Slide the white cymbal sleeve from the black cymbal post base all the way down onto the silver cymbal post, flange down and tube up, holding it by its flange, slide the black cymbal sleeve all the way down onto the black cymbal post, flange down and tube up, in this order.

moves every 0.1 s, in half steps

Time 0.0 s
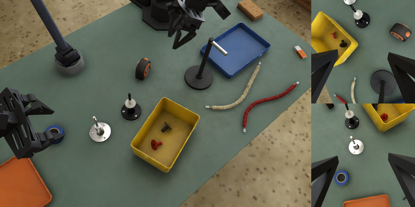C563 R450640308542584535557506418066 L521641376466587465486532594066

R500488500500500496500 L498486500496500500500
R502488502
R512484510502498490500
R531478525508496484500
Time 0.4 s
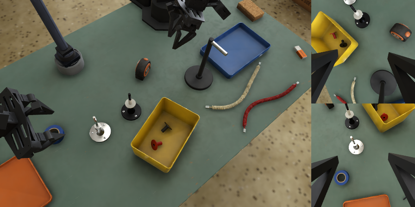C563 R450640309542584535557506418066 L521641376466587465486532594066

R555470545513494472500
R580462564519492464500
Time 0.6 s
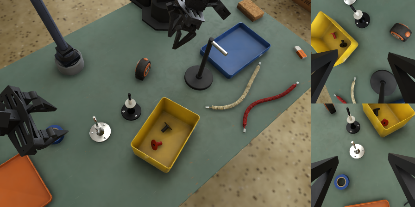C563 R453639311545581538559505419066 L521641376466587465486532594066

R602448579523494453500
R618436591529498445500
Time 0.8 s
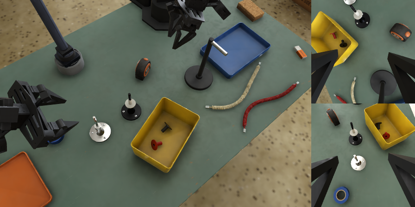C563 R460637316552573543561503421066 L521641376466587465486532594066

R629426599534504439500
R635420601536512439500
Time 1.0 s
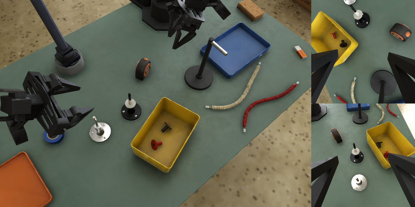C563 R467634322560565548561501421066 L521641376466587465486532594066

R636422595539522441500
R632430583539532449500
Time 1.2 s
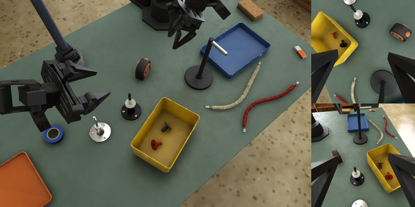C563 R477629329570549551559499420066 L521641376466587465486532594066

R626450569537544457500
R613476553535552471500
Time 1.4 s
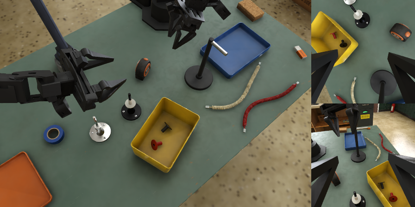C563 R489624337582531548550501413066 L521641376466587465486532594066

R597508542530560485500
R575544532522562501500
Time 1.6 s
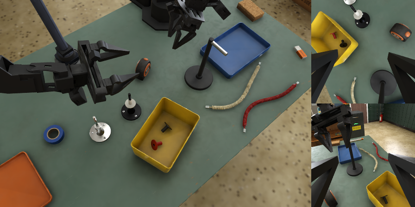C563 R497624340590523537537506407066 L521641376466587465486532594066

R551574527514564514500
R525600525507560528500
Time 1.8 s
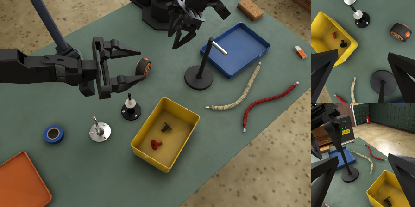C563 R502630342595523522520511403066 L521641376466587465486532594066

R501620528501556538500
R479628531499548544500
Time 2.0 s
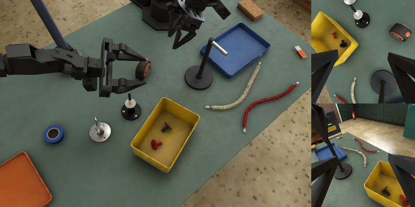C563 R503640344594533507503512401066 L521641376466587465486532594066

R461624533495540546500
R451610531493532544500
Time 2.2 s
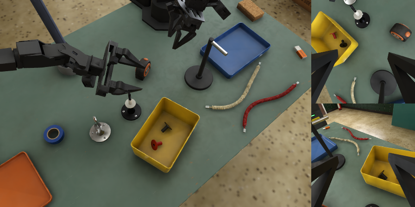C563 R502648345591542498493511401066 L521641376466587465486532594066

R449592529493524540500
R453570527495518534500
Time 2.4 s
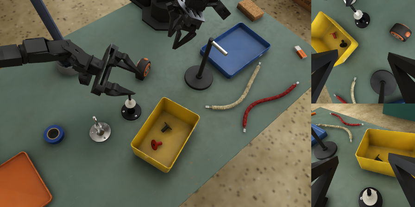C563 R496660347582555488482505402066 L521641376466587465486532594066

R465544521497512524500
R480520514
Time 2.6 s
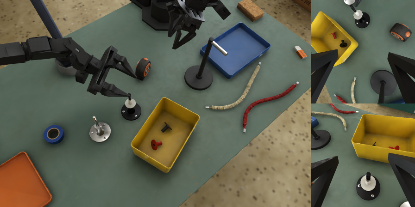C563 R493666349577562483477502403066 L521641376466587465486532594066

hold
hold
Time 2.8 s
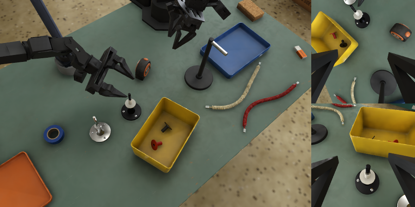C563 R491668350575564482476501403066 L521641376466587465486532594066

R504486506500500498500
R504484506500500498495
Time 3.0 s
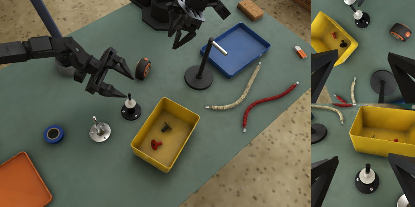C563 R491668350574564482476501403066 L521641376466587465486532594066

R504494504
R502508498500500498494
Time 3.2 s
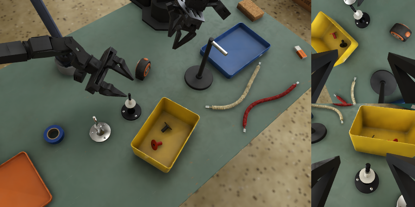C563 R491668350574565482476500403061 L521641376466587465486532594066

R504532494502502498500
R504560488502504500496
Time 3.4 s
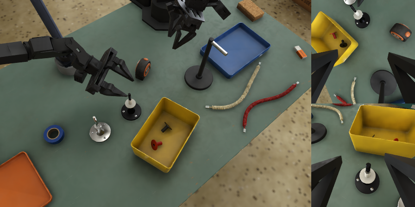C563 R491669350574564482475501403056 L521641376466587465486532594066

R506582486502504502500
R506594488502506504500
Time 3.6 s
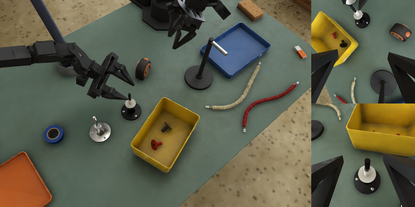C563 R492675349574565481474502404052 L521641376466587465486532594066

R506590490
R506578492500504502500
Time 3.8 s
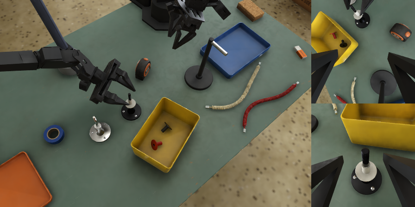C563 R492683348573566480472502404052 L521641376466587465486532594066

R504556494
R504536494500500500497
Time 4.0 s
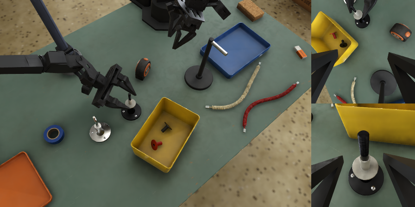C563 R492689348572566480471502404052 L521641376466587465486532594066

R502518496
hold
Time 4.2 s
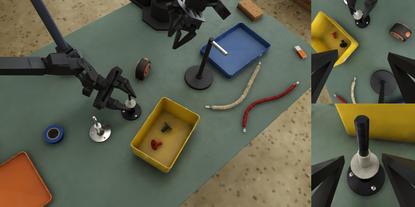C563 R492691347572567480471502404049 L521641376466587465486532594066

hold
hold
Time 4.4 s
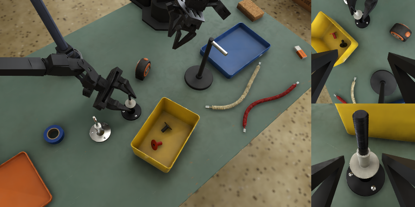C563 R492691347572567480471502404049 L521641376466587465486532594066

hold
hold
R502496498500500500460
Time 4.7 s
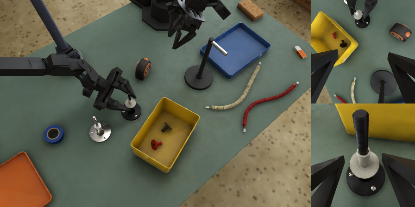C563 R492691347572567480471502404049 L521641376466587465486532594066

R502496498500500500460
R502496498500500500460
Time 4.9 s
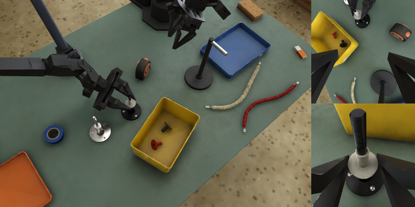C563 R492692347572567480471502404035 L521641376466587465486532594066

R502494502500500498464
R502488502
R506466502502500494500
R508440502504500490500
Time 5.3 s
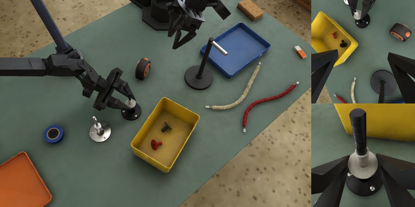C563 R492692347571567480471501404034 L521641376466587465486532594066

R508412502506502490500
R508386504506502488500
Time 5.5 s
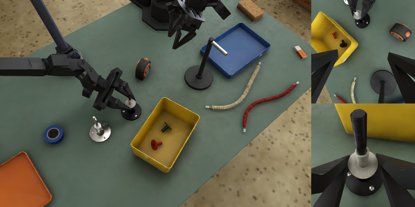C563 R492692347571567479472501404034 L521641376466587465486532594066

R506358504
R504342502
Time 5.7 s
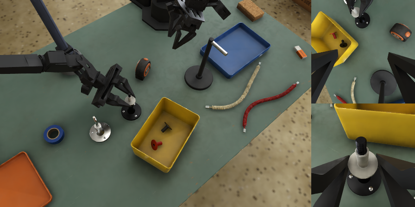C563 R492685347571567479471501404034 L521641376466587465486532594066

R502338500
R496340496
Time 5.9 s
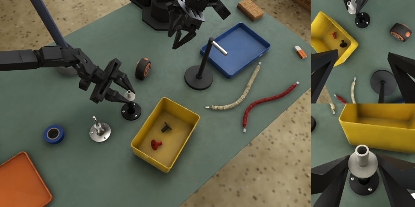C563 R492678347571567479472500404034 L521641376466587465486532594066

R486352486508504490500
R469368475508506490500
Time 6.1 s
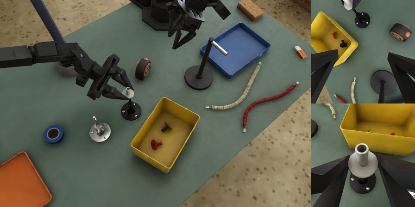C563 R491671346571567479471500404034 L521641376466587465486532594066

R455386459508508488500
R439420444504508490500
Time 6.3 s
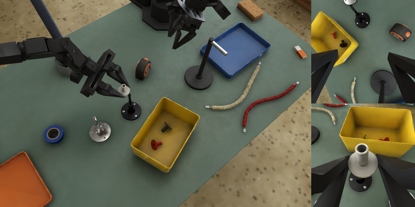C563 R488665344572566478469502405034 L521641376466587465486532594066

R422446428502510492500
R412458420502510492500
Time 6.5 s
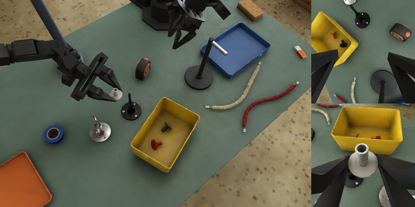C563 R482664339571566476467502406034 L521641376466587465486532594066

R410466418502510492500
R416476424502510490500
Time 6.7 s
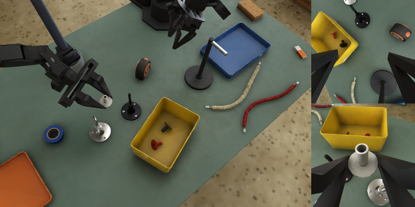C563 R475664332570566474464502407034 L521641376466587465486532594066

R432490440502508492500
R451504459 L500488500
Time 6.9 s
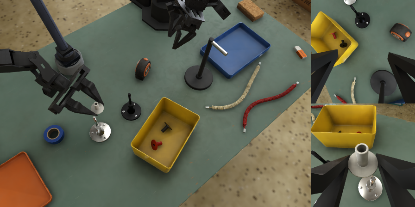C563 R470666328570566472462502408034 L521641376466587465486532594066

R471520477500502496500
R486528490500500498500
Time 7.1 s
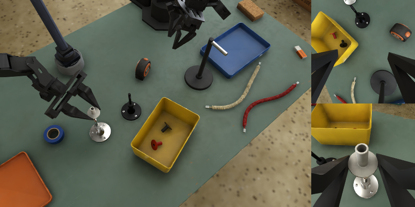C563 R468669326570566472461502408034 L521641376466587465486532594066

R496524496
R500520500498500500500
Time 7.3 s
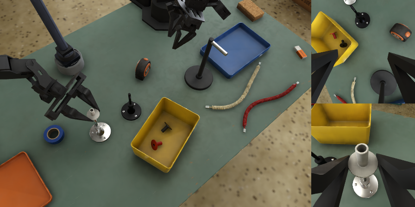C563 R467670326570566472461502408034 L521641376466587465486532594066

R502516500
hold
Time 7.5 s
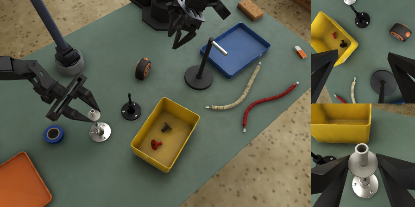C563 R468672326570566471461501408034 L521641376466587465486532594066

hold
hold
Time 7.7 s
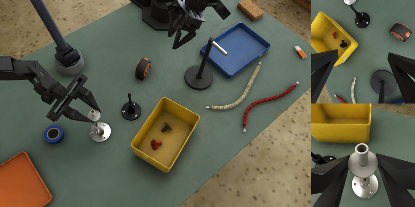C563 R468672326569566471461501408034 L521641376466587465486532594066

R498504502496500494500
R496508502492500490500
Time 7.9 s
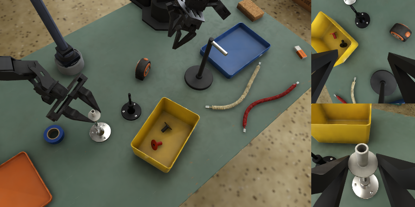C563 R468672326570565471460501408034 L521641376466587465486532594066

R494512506492498490500
R494512506
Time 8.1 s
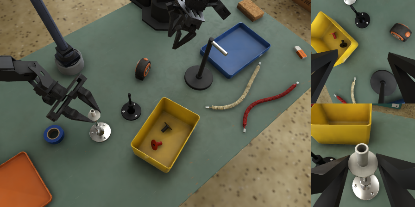C563 R467673326572562469460501408034 L521641376466587465486532594066

R494508506
R496506502
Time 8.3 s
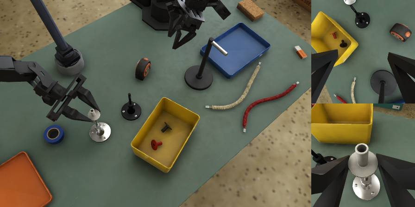C563 R467674327572562469461500408034 L521641376466587465486532594066

hold
R498502500
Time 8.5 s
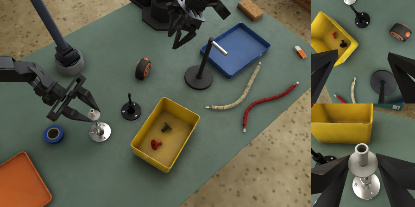C563 R467674327573562469461500408034 L521641376466587465486532594066

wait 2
R500490496500500498500
R500484494502500496500
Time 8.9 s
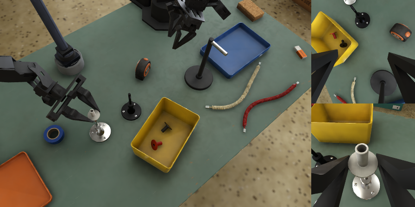C563 R467675327572562469461500408034 L521641376466587465486532594066

R500480492502500494500
R500478492
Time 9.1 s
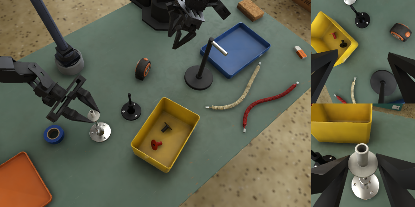C563 R466675326572562469461500408034 L521641376466587465486532594066

hold
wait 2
R502486496502500496500
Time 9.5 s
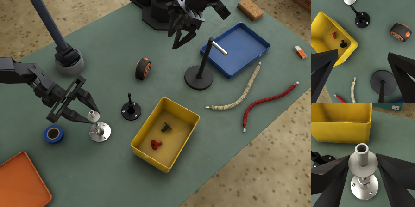C563 R466675326572562469461499408034 L521641376466587465486532594066

R502498496502500498500
R500504496
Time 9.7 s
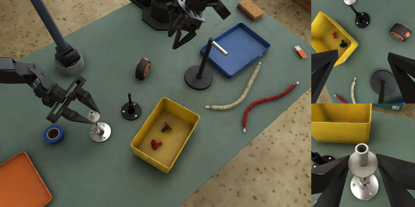C563 R466675326572562469461500408034 L521641376466587465486532594066

R500508498500498500500
R500510498
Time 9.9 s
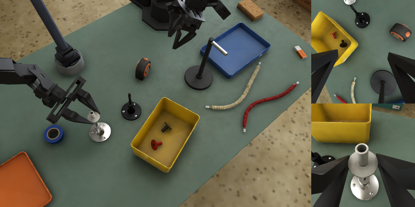C563 R466676326573562469461500408034 L521641376466587465486532594066

R500512498
R500512498
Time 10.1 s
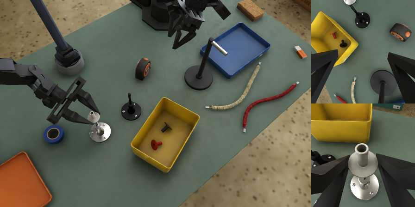C563 R467676326573562470462500408034 L521641376466587465486532594066

R500512498
hold
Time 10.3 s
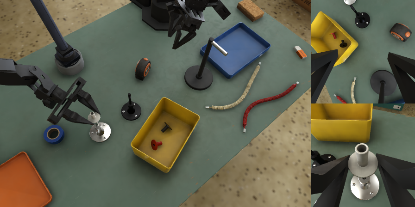C563 R466677326573562470462500408034 L521641376466587465486532594066

R500506498
hold
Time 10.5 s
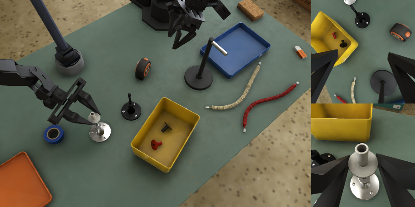C563 R466678326573562470462500408034 L521641376466587465486532594066

hold
R500506498
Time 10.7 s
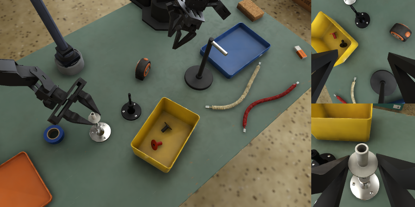C563 R466678326573562470462500408034 L521641376466587465486532594066

R498512500
R498522500
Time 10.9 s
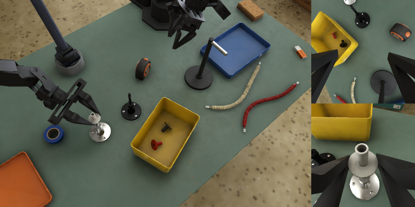C563 R466679326573562470461500408034 L521641376466587465486532594066

R498532500
R498542500
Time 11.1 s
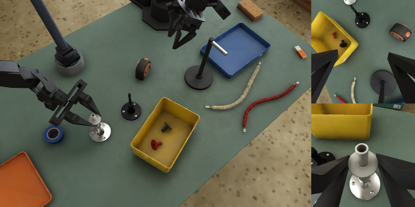C563 R466681326573562469461500408034 L521641376466587465486532594066

R498550498
R498552500
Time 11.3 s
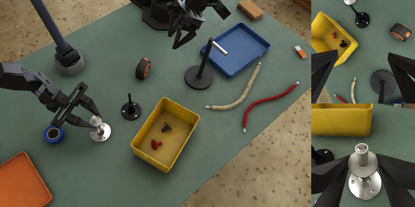C563 R466685326573562469461500408034 L521641376466587465486532594066

R500550500
R500542502
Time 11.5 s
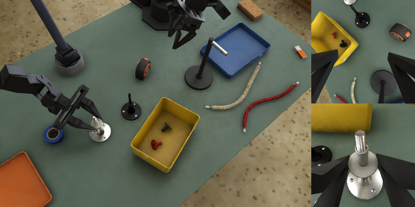C563 R466688326572562469461500408034 L521641376466587465486532594066

R502536502
R502528502
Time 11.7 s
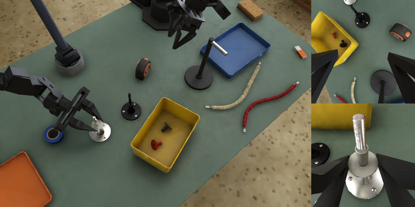C563 R466691326572562469460500408034 L521641376466587465486532594066

R504522502
hold
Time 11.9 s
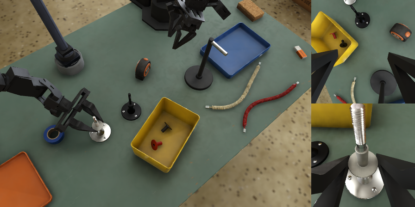C563 R466692325572562469460500408034 L521641376466587465486532594066

R504510504
hold
hold
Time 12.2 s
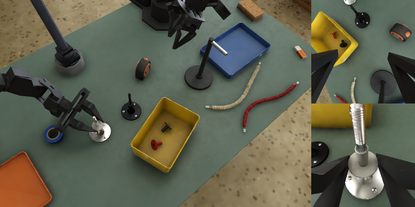C563 R466692325573561469460500408034 L521641376466587465486532594066

R504510504500498500513
hold
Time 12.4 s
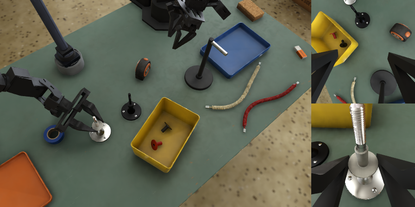C563 R466692325573561469460500408035 L521641376466587465486532594066

hold
R504500502500498500500
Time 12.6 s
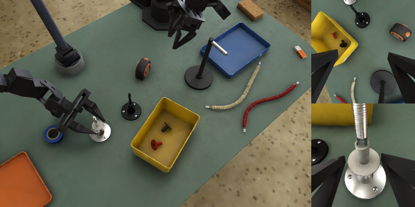C563 R466694326572562469461500408047 L521641376466587465486532594066

R506480502500500498500 L500492492496502498460
R510450500502502494500 L499500478498508494460
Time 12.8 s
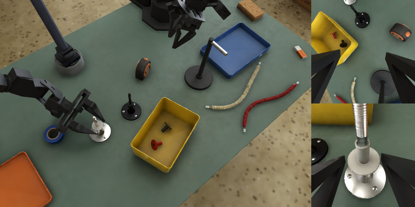C563 R466695326572563469461499408047 L521641376466587465487532594055

R512418500504504490500 L499510454502514490465
R516382504506504486500 L496520428504524482500
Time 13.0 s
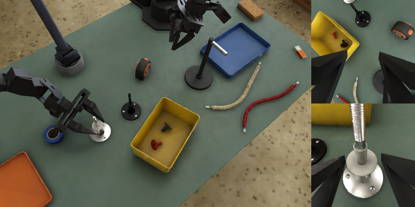C563 R466692325571563468461498408047 L521642373467589467491532594037

R510358506508502484505 L494528410505532478500
R496348508 L494534402505538474500
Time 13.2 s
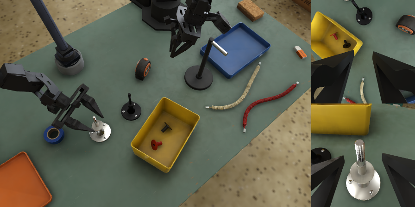C563 R466684325572562468460499408052 L521645366470591472501530595025

R480344506 L494538400507540472500
R466340501 L494538400507540470500
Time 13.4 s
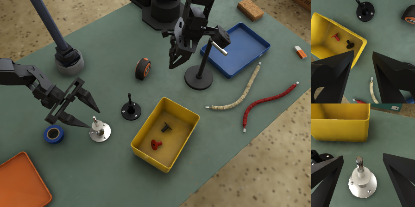C563 R464675325572561468461499408052 L520649358474594477513527595025

R460354495506502492500 L496540404505540470500
R460384487 L498540412505540470500
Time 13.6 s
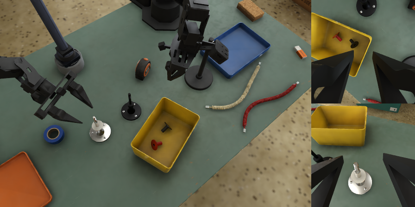C563 R462668325572561468460499408052 L520652353478596481523524594025

R468418487506502494500 L498542420505540470500
R480446489 L498544430505540470500
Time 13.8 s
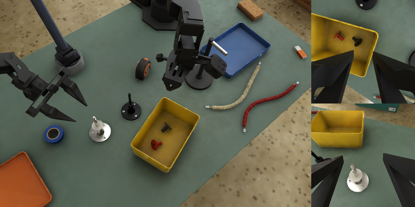C563 R459662324572561468460500408052 L520656347484598485534520592025

R488464492 L496546438507542470500
R492474494502500496500 L497546444507542470500
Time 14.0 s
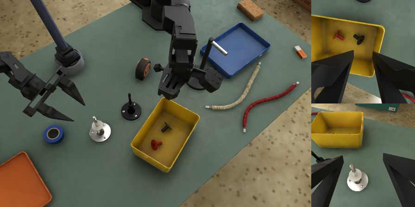C563 R458660324572562469460501408052 L520660342490599489546515588025

L497546450507542470500
R496478494 L497548458505540472500
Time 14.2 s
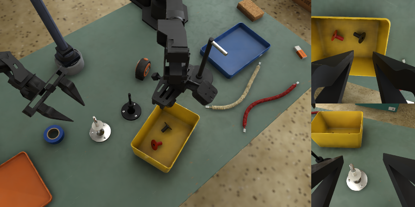C563 R458660323572562469460500408052 L520666337499600493559506580025

L499550466505540472500
L499552474505538474500
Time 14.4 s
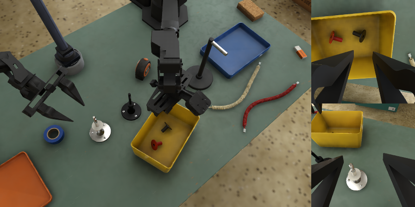C563 R458660323572562469460500408052 L520671335505600495568500574025

L500552480507534476500
L500552486510526482500
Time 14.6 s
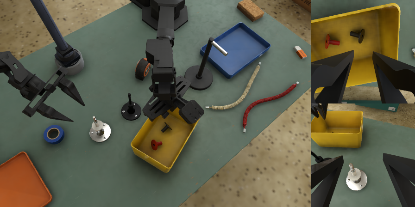C563 R458660323572562469460500408052 L520677334511599498574493567025

L500546488510518488500
L504536492510510492500
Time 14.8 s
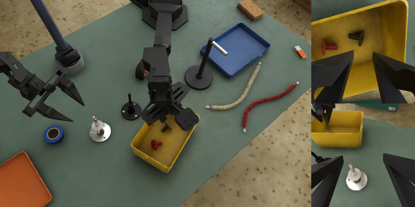C563 R458660323572562469460500408052 L520682334514599501577488563025

L506520494506504496500
hold
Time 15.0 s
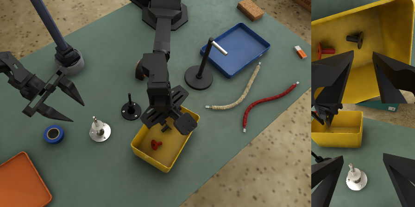C563 R458660323572562469460500408052 L521685334515599504577485562025

L504494496
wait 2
L502496494498502502500
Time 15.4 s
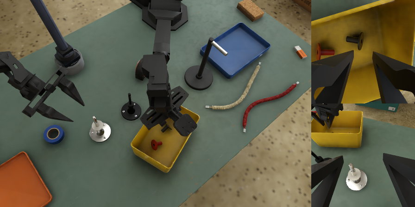C563 R458660323572562469460500408052 L521685334515599504577485562025

L502506494498504504500
L504520494498506506500
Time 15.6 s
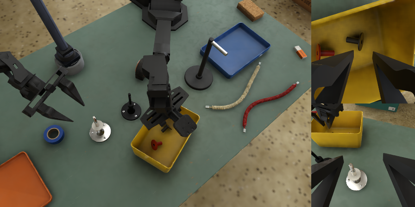C563 R458660323572562469460500408052 L520686334515599505578485561025

L504528492498506506500
L506536496498506506500
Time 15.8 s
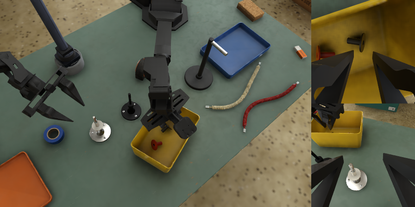C563 R458660323572562469460500408052 L521688333513599504579487560025

L506536498
L506530498
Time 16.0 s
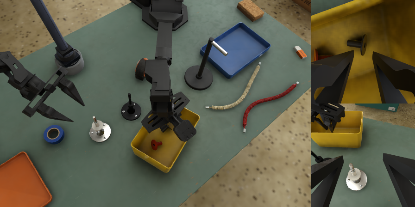C563 R458660323572562469460500408052 L521692333512599504580488559025

L506520498
L504510498
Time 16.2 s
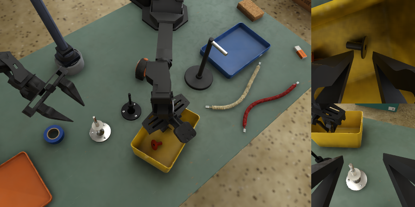C563 R458660323572562469460500408052 L521694333512599504580488558025

L504506500
hold
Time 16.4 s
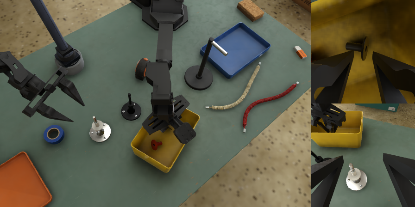C563 R458660323572562469460500408052 L521695333512599504580488558025

hold
hold
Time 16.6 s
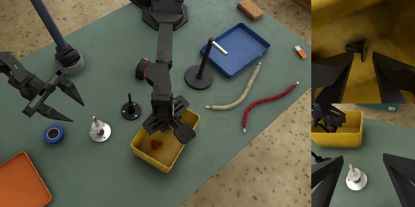C563 R458660323572562468460500408052 L521696333512599504580488558025

hold
L504490496498500500475
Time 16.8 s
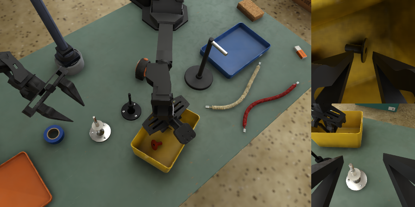C563 R458660323572562468460500408052 L521696333512599504580488558025

hold
hold
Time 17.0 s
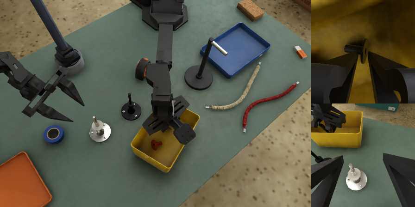C563 R458660323572562468460500408052 L521697333512599505580488558009

L502486496
hold
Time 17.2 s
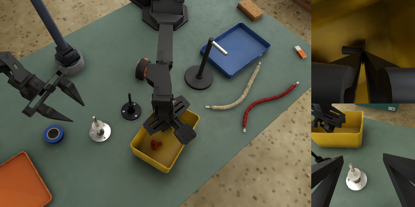C563 R458660323572562468460500408052 L522697333512599505580487558002

hold
L498482494
L494460490492500502500
L492436488488502502500
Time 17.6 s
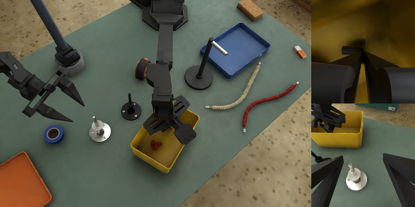C563 R458660323572562468460500408052 L522697333512599505580487558002

L488408488484502502500
L488384488
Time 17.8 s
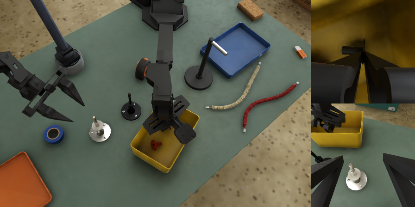C563 R458660323572562468460500408052 L521696333512599505580487558002

L488360488478500501500
L490346486472500503500
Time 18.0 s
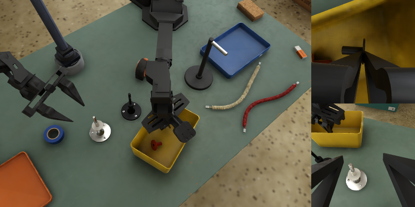C563 R458660323572562468460500408052 L521691333511599505581488558002

L496348490464502507500
L500358494460504513500
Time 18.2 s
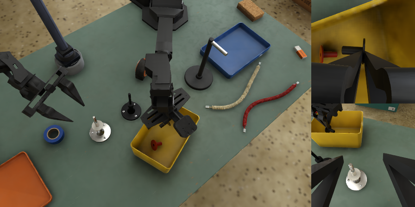C563 R458660323572562468460500408052 L520684333510599500581492558002

L502374496463510523500
L502392498467514533500
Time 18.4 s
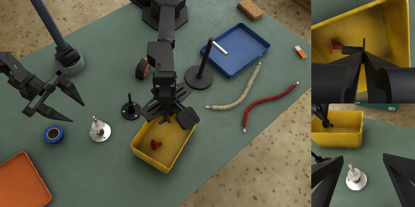C563 R458660323572562468460500408052 L520679332507600494582498558002

L496404498473518541500
L490410500475520545500
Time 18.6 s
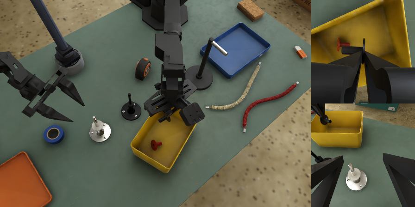C563 R458660323572562468460500408052 L519675332498599488584508554002

L486410504477522547500
L482408508477522547500
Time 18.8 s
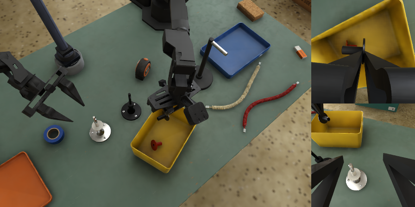C563 R458660323572562468460500408052 L518672332482597485585523547002

L478408511477522547500
R500476498 L474414513479522547500
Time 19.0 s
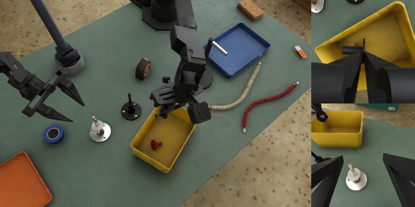C563 R458660323572562468460500408052 L517669333469594483584535541002

R510472504502498492500 L468428511483522548500
R524466513500492492500 L466442511485522548500
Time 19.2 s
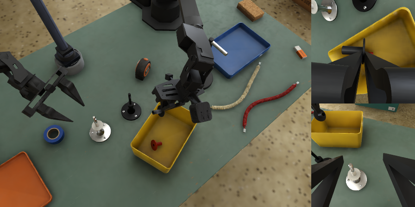C563 R458660323572562468460500408052 L514667333456588483581547535002

R545452531500486486500 L462450511487522550500
R565438546500478482500 L460458511487522550500
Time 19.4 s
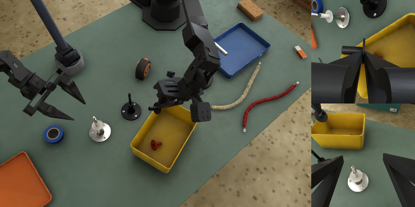C563 R459658325574561470462501407052 L512663334444581483576558528002

R579428558498474480500 L458460511489522550500
R588420564497470478500 L454464509489520550500
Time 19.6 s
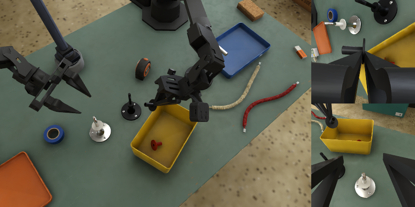C563 R465654329578557475468502405052 L508661335433573485570568522002

R588418562497470476500 L452462511489520550500
R583422558497472476500 L450462513487520550500
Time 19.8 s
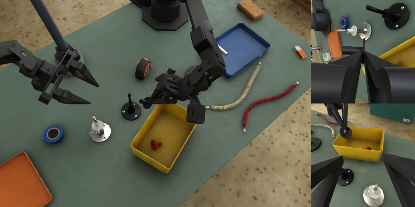C563 R469650332581554479474502403052 L506659335426566487563575518002

R569432546498478480500 L446462515487522550500
R555444535498484484500 L442462515487522550500
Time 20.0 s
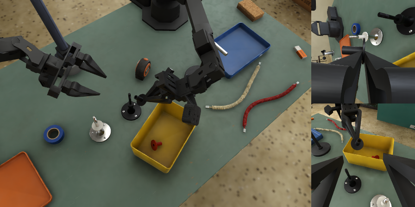C563 R475645337586550485482502402052 L502657336417555489554583512002

R537460521500490488500 L442462515489520550500
L440464515489520546500
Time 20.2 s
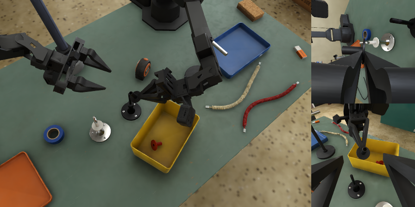C563 R479642340588547489486502401052 L497654337409541493540591505002

R512478506 L450470513491516540500
L462476511493512530500
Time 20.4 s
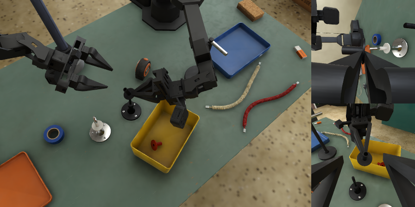C563 R480642340588546490487502401052 L493652338405530497530595501002

L476482509495508520500
hold
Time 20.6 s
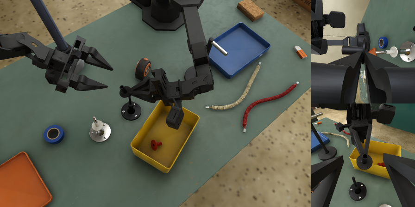C563 R480641340588546490487502401052 L491651339403525498525597500002

hold
hold
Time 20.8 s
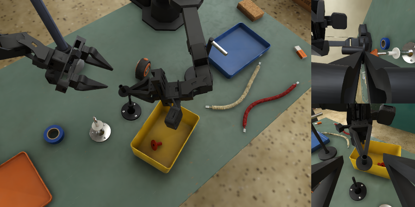C563 R480641340588546490487502401052 L490651339403523499523597499002

R506496500502500496500
R508510500502502498500
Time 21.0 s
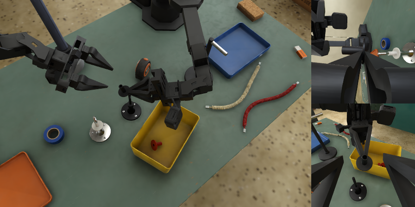C563 R480641340588546490487503401052 L490651339403523499523597499002

R514530498506502498500
R518550498506504498500
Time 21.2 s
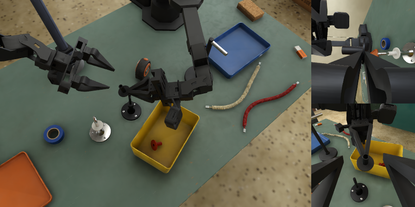C563 R481644340589545490486505401052 L490651339403523499523597499002

R522560495508504498500
R526562495508504496500
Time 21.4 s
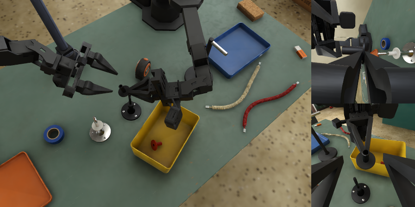C563 R483648340589545490484508402052 L490651339403523499523597499002

R534548493506502496500
R542536493504502496500
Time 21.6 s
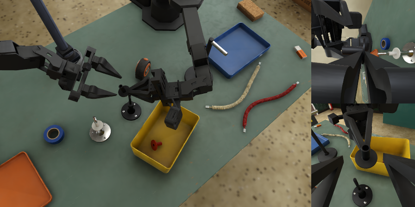C563 R485653340589544490484510402052 L490651339403523499523597499002

R542522493502500496500
R542508495
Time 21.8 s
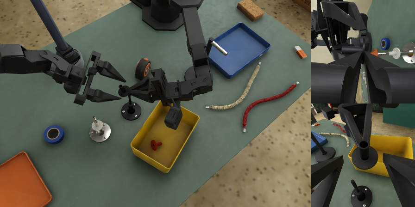C563 R487656339589545489483510402052 L490651339403523499523597499002

R534496499
R526490501
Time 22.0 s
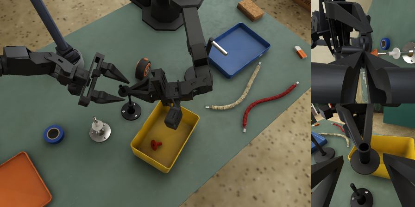C563 R490657339589544490483510402052 L490651339403523499523597499002

L496490502
hold
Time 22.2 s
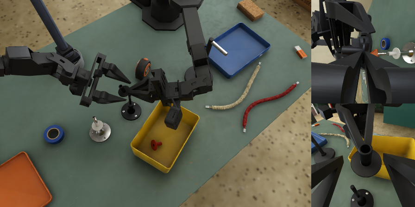C563 R491657339589544490483510402052 L490651339403523499523597499002

hold
hold
R508484502502500496460
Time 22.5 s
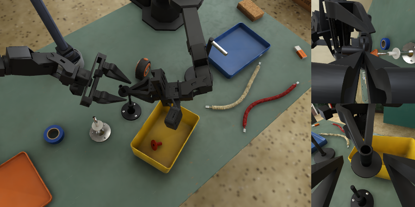C563 R491657339589544490483510402052 L490651339403523499523597499002

R508484502502500496460
R506484502502500496460
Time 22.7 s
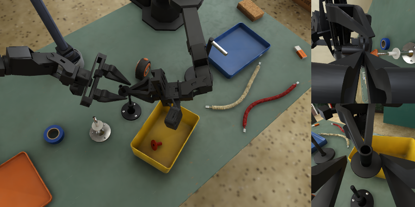C563 R491657339589544489483511402038 L490651339403523499523597499002

R506484504502498496462
hold
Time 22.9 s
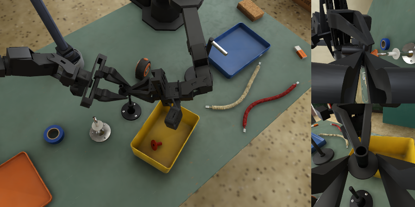C563 R491657338589544489483511402033 L490651339403523500523597499002

hold
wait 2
L494488500498500502526
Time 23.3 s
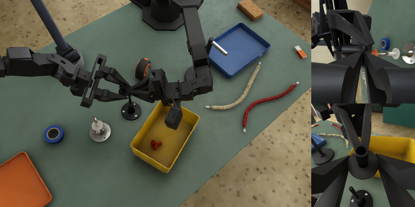C563 R491657338589544489483511402033 L490651339403523500523597499002

hold
hold
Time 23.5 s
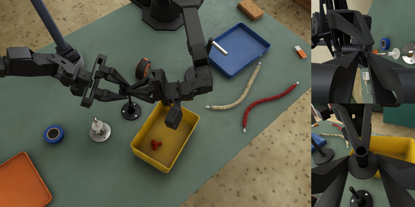C563 R492657338589544489483511402033 L490651339403522500522597499014

hold
hold
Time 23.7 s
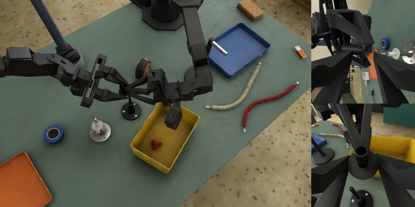C563 R492657338589544490483511402033 L490651339403522500522597500028

hold
L504486500
L518482500496500500500
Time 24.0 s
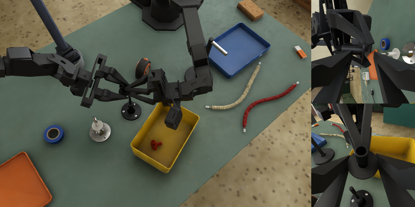C563 R492657338589544490483511402033 L490651339403522500522597500028

L538474499496500498530
L560462499494500498500
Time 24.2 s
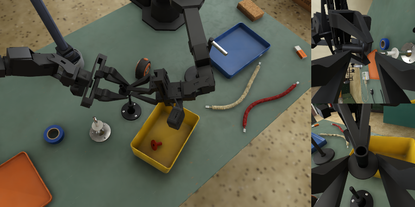C563 R492657338589544490483511402033 L493650339403523500523597500036

R504486508500500498500 L572450498494500498529
R506492510500504502500 L576440500
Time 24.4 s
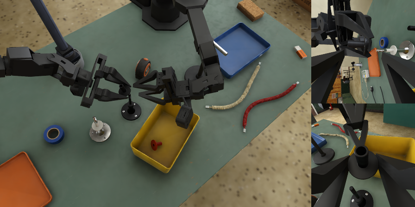C563 R491657339589545489483511402033 L498648339403523500523597500054

R508500516500508510500 L568438502494500500500
R511512526500510520500 L552442503
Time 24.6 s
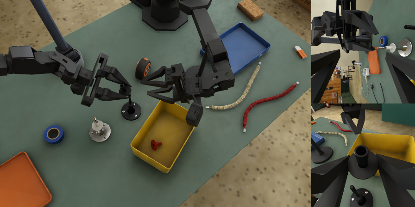C563 R492659339587548487481509402033 L504644339403524500524597499060

R511522536501512528500 L534454503494500502500
R509530542501514532500 L518466502
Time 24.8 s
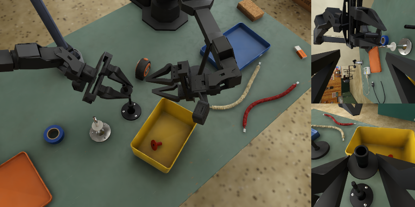C563 R492661341582555484477506403033 L506642339403523499523597499060

R507534542501514530500
R505536536503510524500
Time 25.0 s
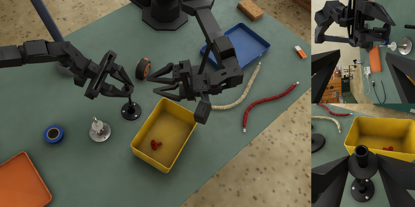C563 R493665344576562481473504404033 L507641339403523499523597499060

R505536524502506514500
R502534514502502508500
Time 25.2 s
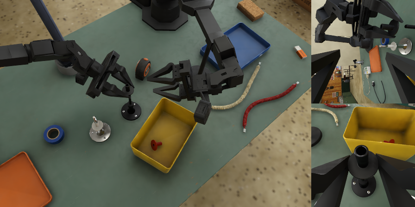C563 R492669346573566480471503404033 L507641339403523499523597499060

R502526508
R500516506
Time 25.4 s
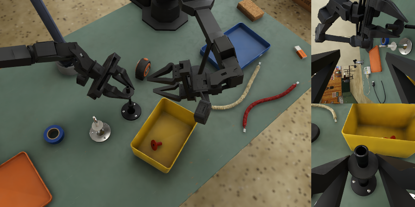C563 R492672346572566480471502404033 L507641339403523499523597499060

R500510506
hold
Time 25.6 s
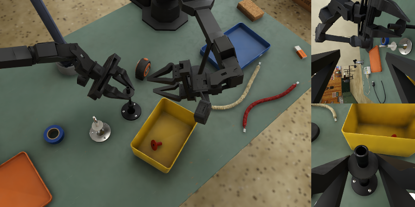C563 R492673346572566480471503404033 L507641339403523499523597499060

hold
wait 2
R504494506
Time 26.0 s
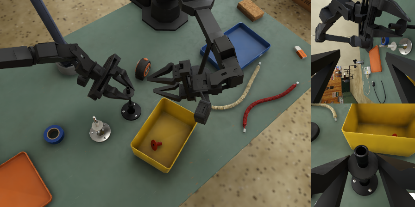C563 R492673347572566480471503404033 L507641339403523499523597499060

R506494508500498496500
R508492510
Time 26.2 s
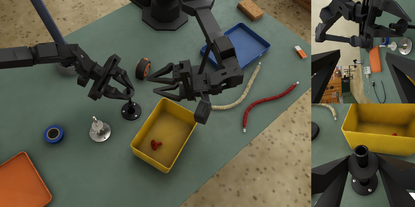C563 R492674347572567480471503404033 L507641339403523499523597499060

R510490510502498494500
R508490510
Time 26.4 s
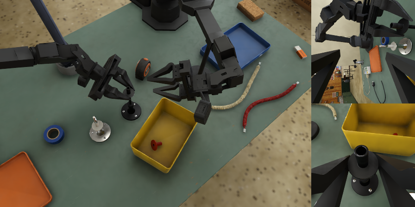C563 R493674347572566480471502404033 L507641339403523499523597499060

hold
R508488508
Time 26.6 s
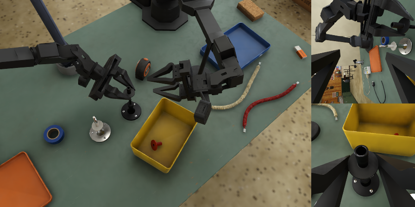C563 R493674347572566480471503404033 L507641339403523499523597499060

hold
hold
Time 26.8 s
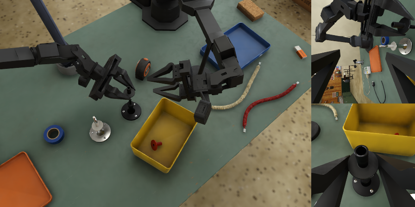C563 R493675347572566480471503404033 L507641339403523499523597499060

hold
R504492504
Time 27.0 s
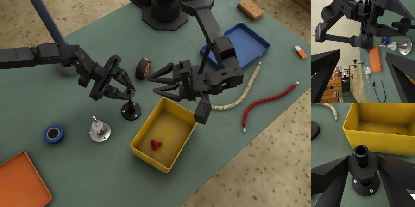C563 R493675347572566480471503404033 L507641339403523499523597499060

R502498502500500498500
R500502502
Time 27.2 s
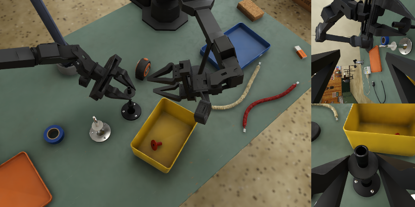C563 R493675347573566480471504404033 L507641339403523499523597499060

R500506500
R500506500
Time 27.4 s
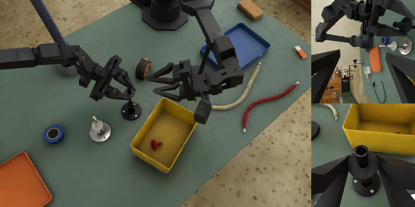C563 R493676347572566480471503404033 L507641339403523499523597499060

R500506502
R500506502
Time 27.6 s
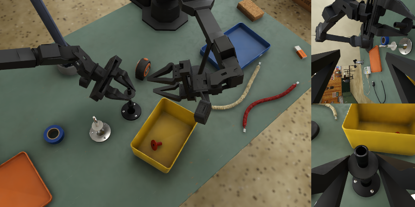C563 R493676347572566480471503404033 L507641339403523499523597499060

R498508502
hold
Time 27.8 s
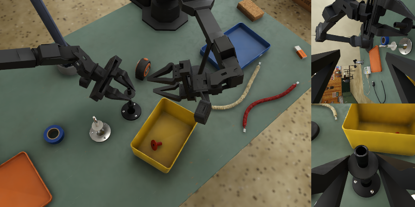C563 R493676347573565480470503405033 L507641339403523499523597499060

hold
R502474500502500496500
R506444498504502494500
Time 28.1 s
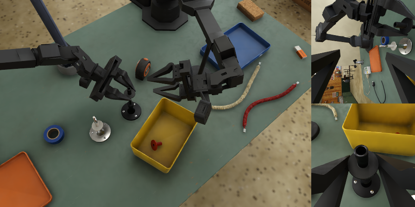C563 R493676347573565480471503404033 L507641339403523499523597499060

R506430498506502492500
R508422498
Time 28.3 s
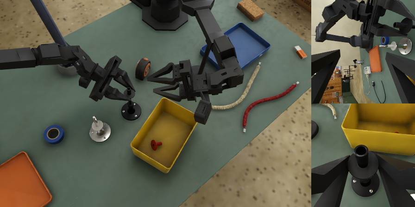C563 R493676347572566479470502404033 L507641339403523499523597499060

R506442496504502490500
R502464494502502494500
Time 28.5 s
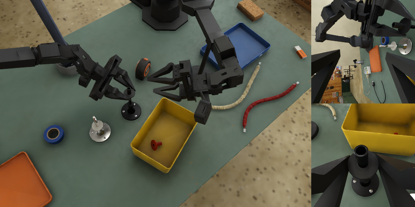C563 R493675347572566479470502405033 L507641339403523499523597499060

R502478496
R504484496502500496500
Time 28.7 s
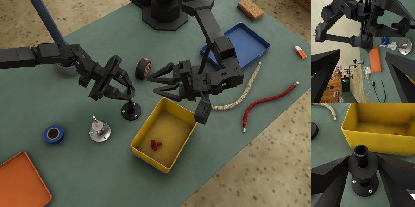C563 R493675347572566479470502405033 L507641339403523499523597499060

R504488498
hold
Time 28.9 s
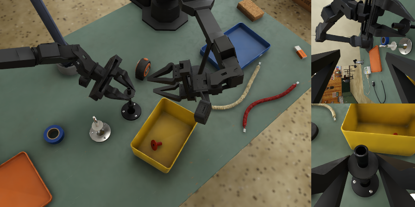C563 R493675347572566479470503405033 L507641339403523499523597499060

R502490498
hold
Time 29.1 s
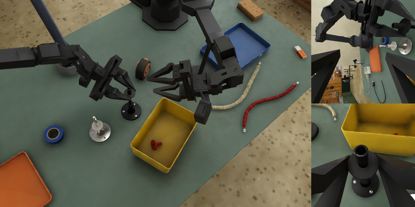C563 R493675347572566479470503405033 L507641339403523499523597499060

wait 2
R500490500
R498490502
hold
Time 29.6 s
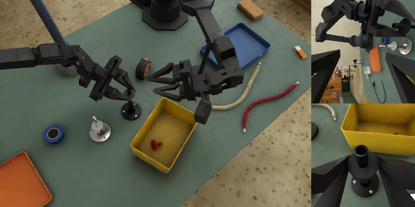C563 R493675347572566479470503405033 L507641339403523499523597499060

R496490504500498498500
hold
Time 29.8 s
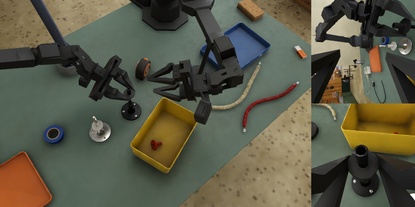C563 R493675347572566479470503405033 L507641339403523499523597499060

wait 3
R500490502
R500492502
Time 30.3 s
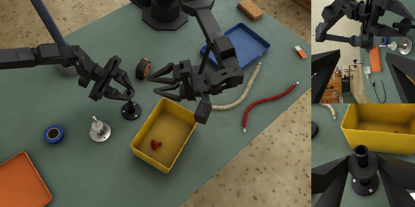C563 R493676347572566479470503405033 L507641339403523499523597499060

R500494502
R500496502
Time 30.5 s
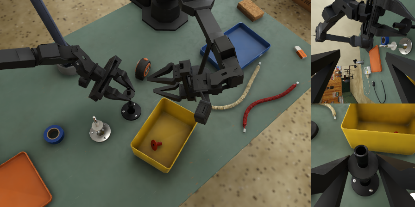C563 R493676347572566479470503405033 L507641339403523499523597499060

R500498502
R500500502
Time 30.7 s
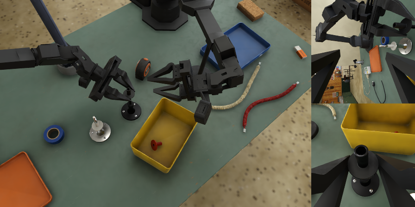C563 R493676347572566479470503405033 L507641339403523499523597499060

R500500502
hold
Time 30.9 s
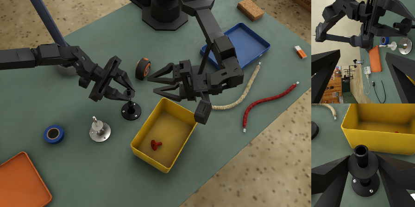C563 R493676347573566479470503405033 L507641339403523499523597499060

R500500502
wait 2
R504498504500498498500
R506498506
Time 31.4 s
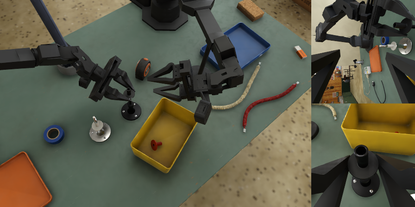C563 R493676347573565479470503405033 L507641339403523499523597499060

R506496506502500496500
R506494506502500496500
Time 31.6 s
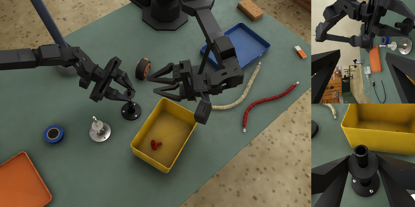C563 R493677347573566479470503405033 L507641339403523499523597499060

hold
hold
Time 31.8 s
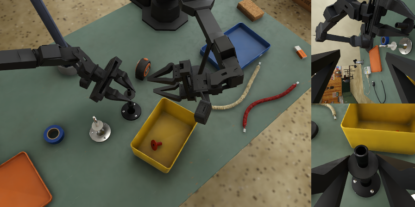C563 R493677347573565479470504405033 L507641339403523499523597499060

R502500506500498498500
R500510504
R500524504
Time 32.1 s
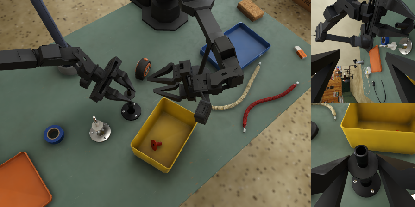C563 R493677347573565479469504405033 L507641339403523499523597499060

R500536504498496500500
R500544504
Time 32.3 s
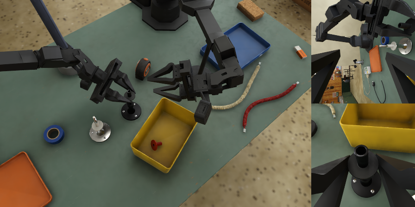C563 R493680347573565479469504405033 L507641339403523499523597499060

R502548506
R500550506
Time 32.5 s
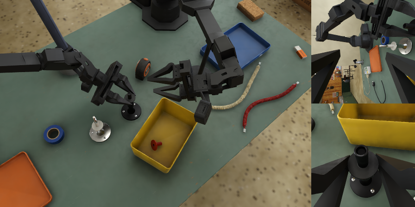C563 R493684347573566479470503405033 L507641339403523499523597499060

R500548506
R500540506
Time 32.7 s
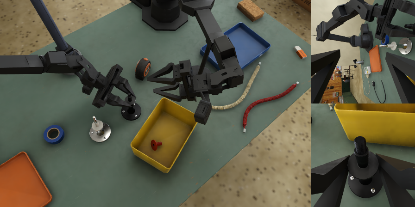C563 R493687347572566479469503405033 L507641339403523499523597499060

R500532506
R500524506
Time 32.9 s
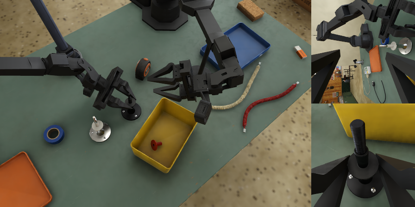C563 R493691347572566479469503405033 L507641339403523499523597499060

R500518506
hold
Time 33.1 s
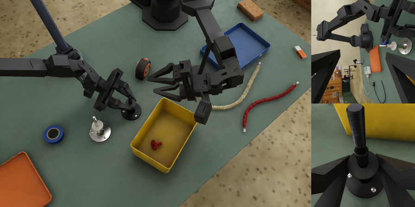C563 R493692347573565479470503405033 L507641339403523499523597499060

hold
R500506506500498500514
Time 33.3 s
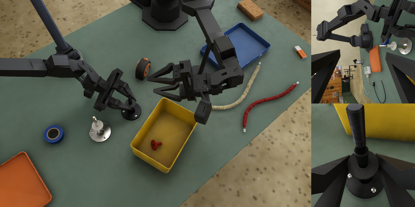C563 R493692347573565479470503405033 L507641339403523499523597499060

hold
hold
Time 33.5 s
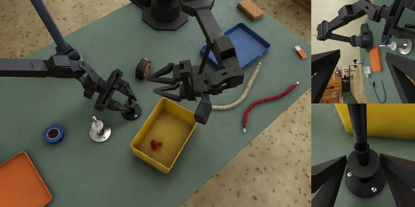C563 R493694347573566479470503405044 L507641339403523499523597499060

R500496504502498498500
R502488504
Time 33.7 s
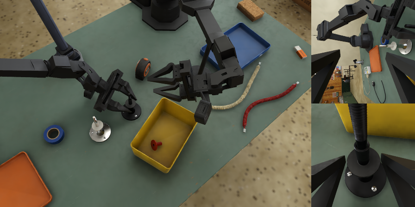C563 R493694347572566479470503405047 L507641339403523499523597499060

R502460500502500494500
R502424496504502490500
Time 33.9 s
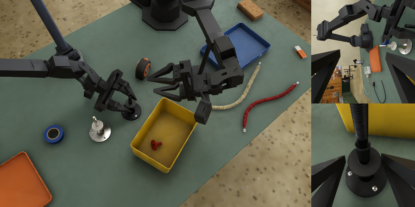C563 R492694347572566480470503405047 L507641339403523499523597499060

R502390496
R502358500506502488505
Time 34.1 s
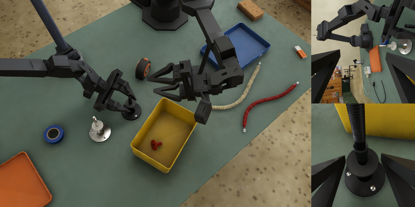C563 R492693347572566479470502405047 L507641339403523499523597499060

R496338504
R486328508
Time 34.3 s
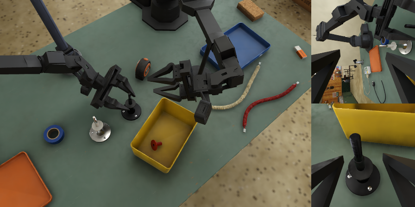C563 R491685346572566478470501405052 L507641339403523499523597499060

R468328505
R454338497506500490500
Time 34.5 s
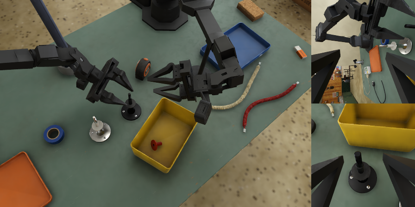C563 R490676346572566478470502405052 L507641339403523499523597499060

R452362489
R456394483
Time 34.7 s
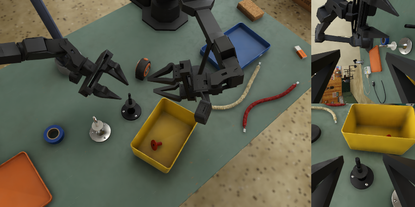C563 R486667346573565479470502405052 L507641339403523499523597499060

R468426485
hold
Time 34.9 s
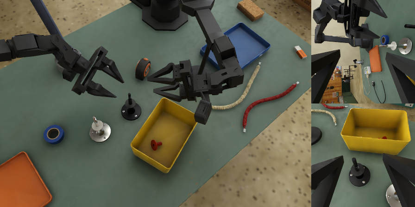C563 R484664345573565479470503405052 L507641339403523499523597499060

hold
hold
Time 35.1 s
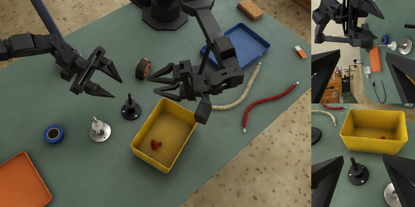C563 R483662344573565479469503405052 L507641339403523499523597499060

hold
hold
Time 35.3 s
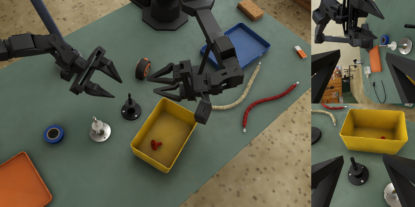C563 R483662344573565479469503405052 L507641339403523499523597499060

hold
hold
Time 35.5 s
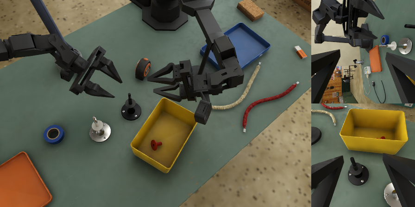C563 R483662344573565479469503405052 L507641339403523499523597499060

hold
hold
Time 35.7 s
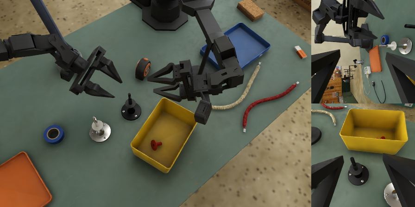C563 R483662344573565479469503405052 L507641339403523499523597499060

hold
hold
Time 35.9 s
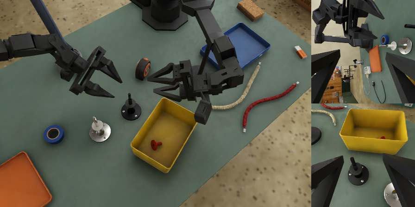C563 R483662344573565479469503405052 L507641339403523499523597499060

done
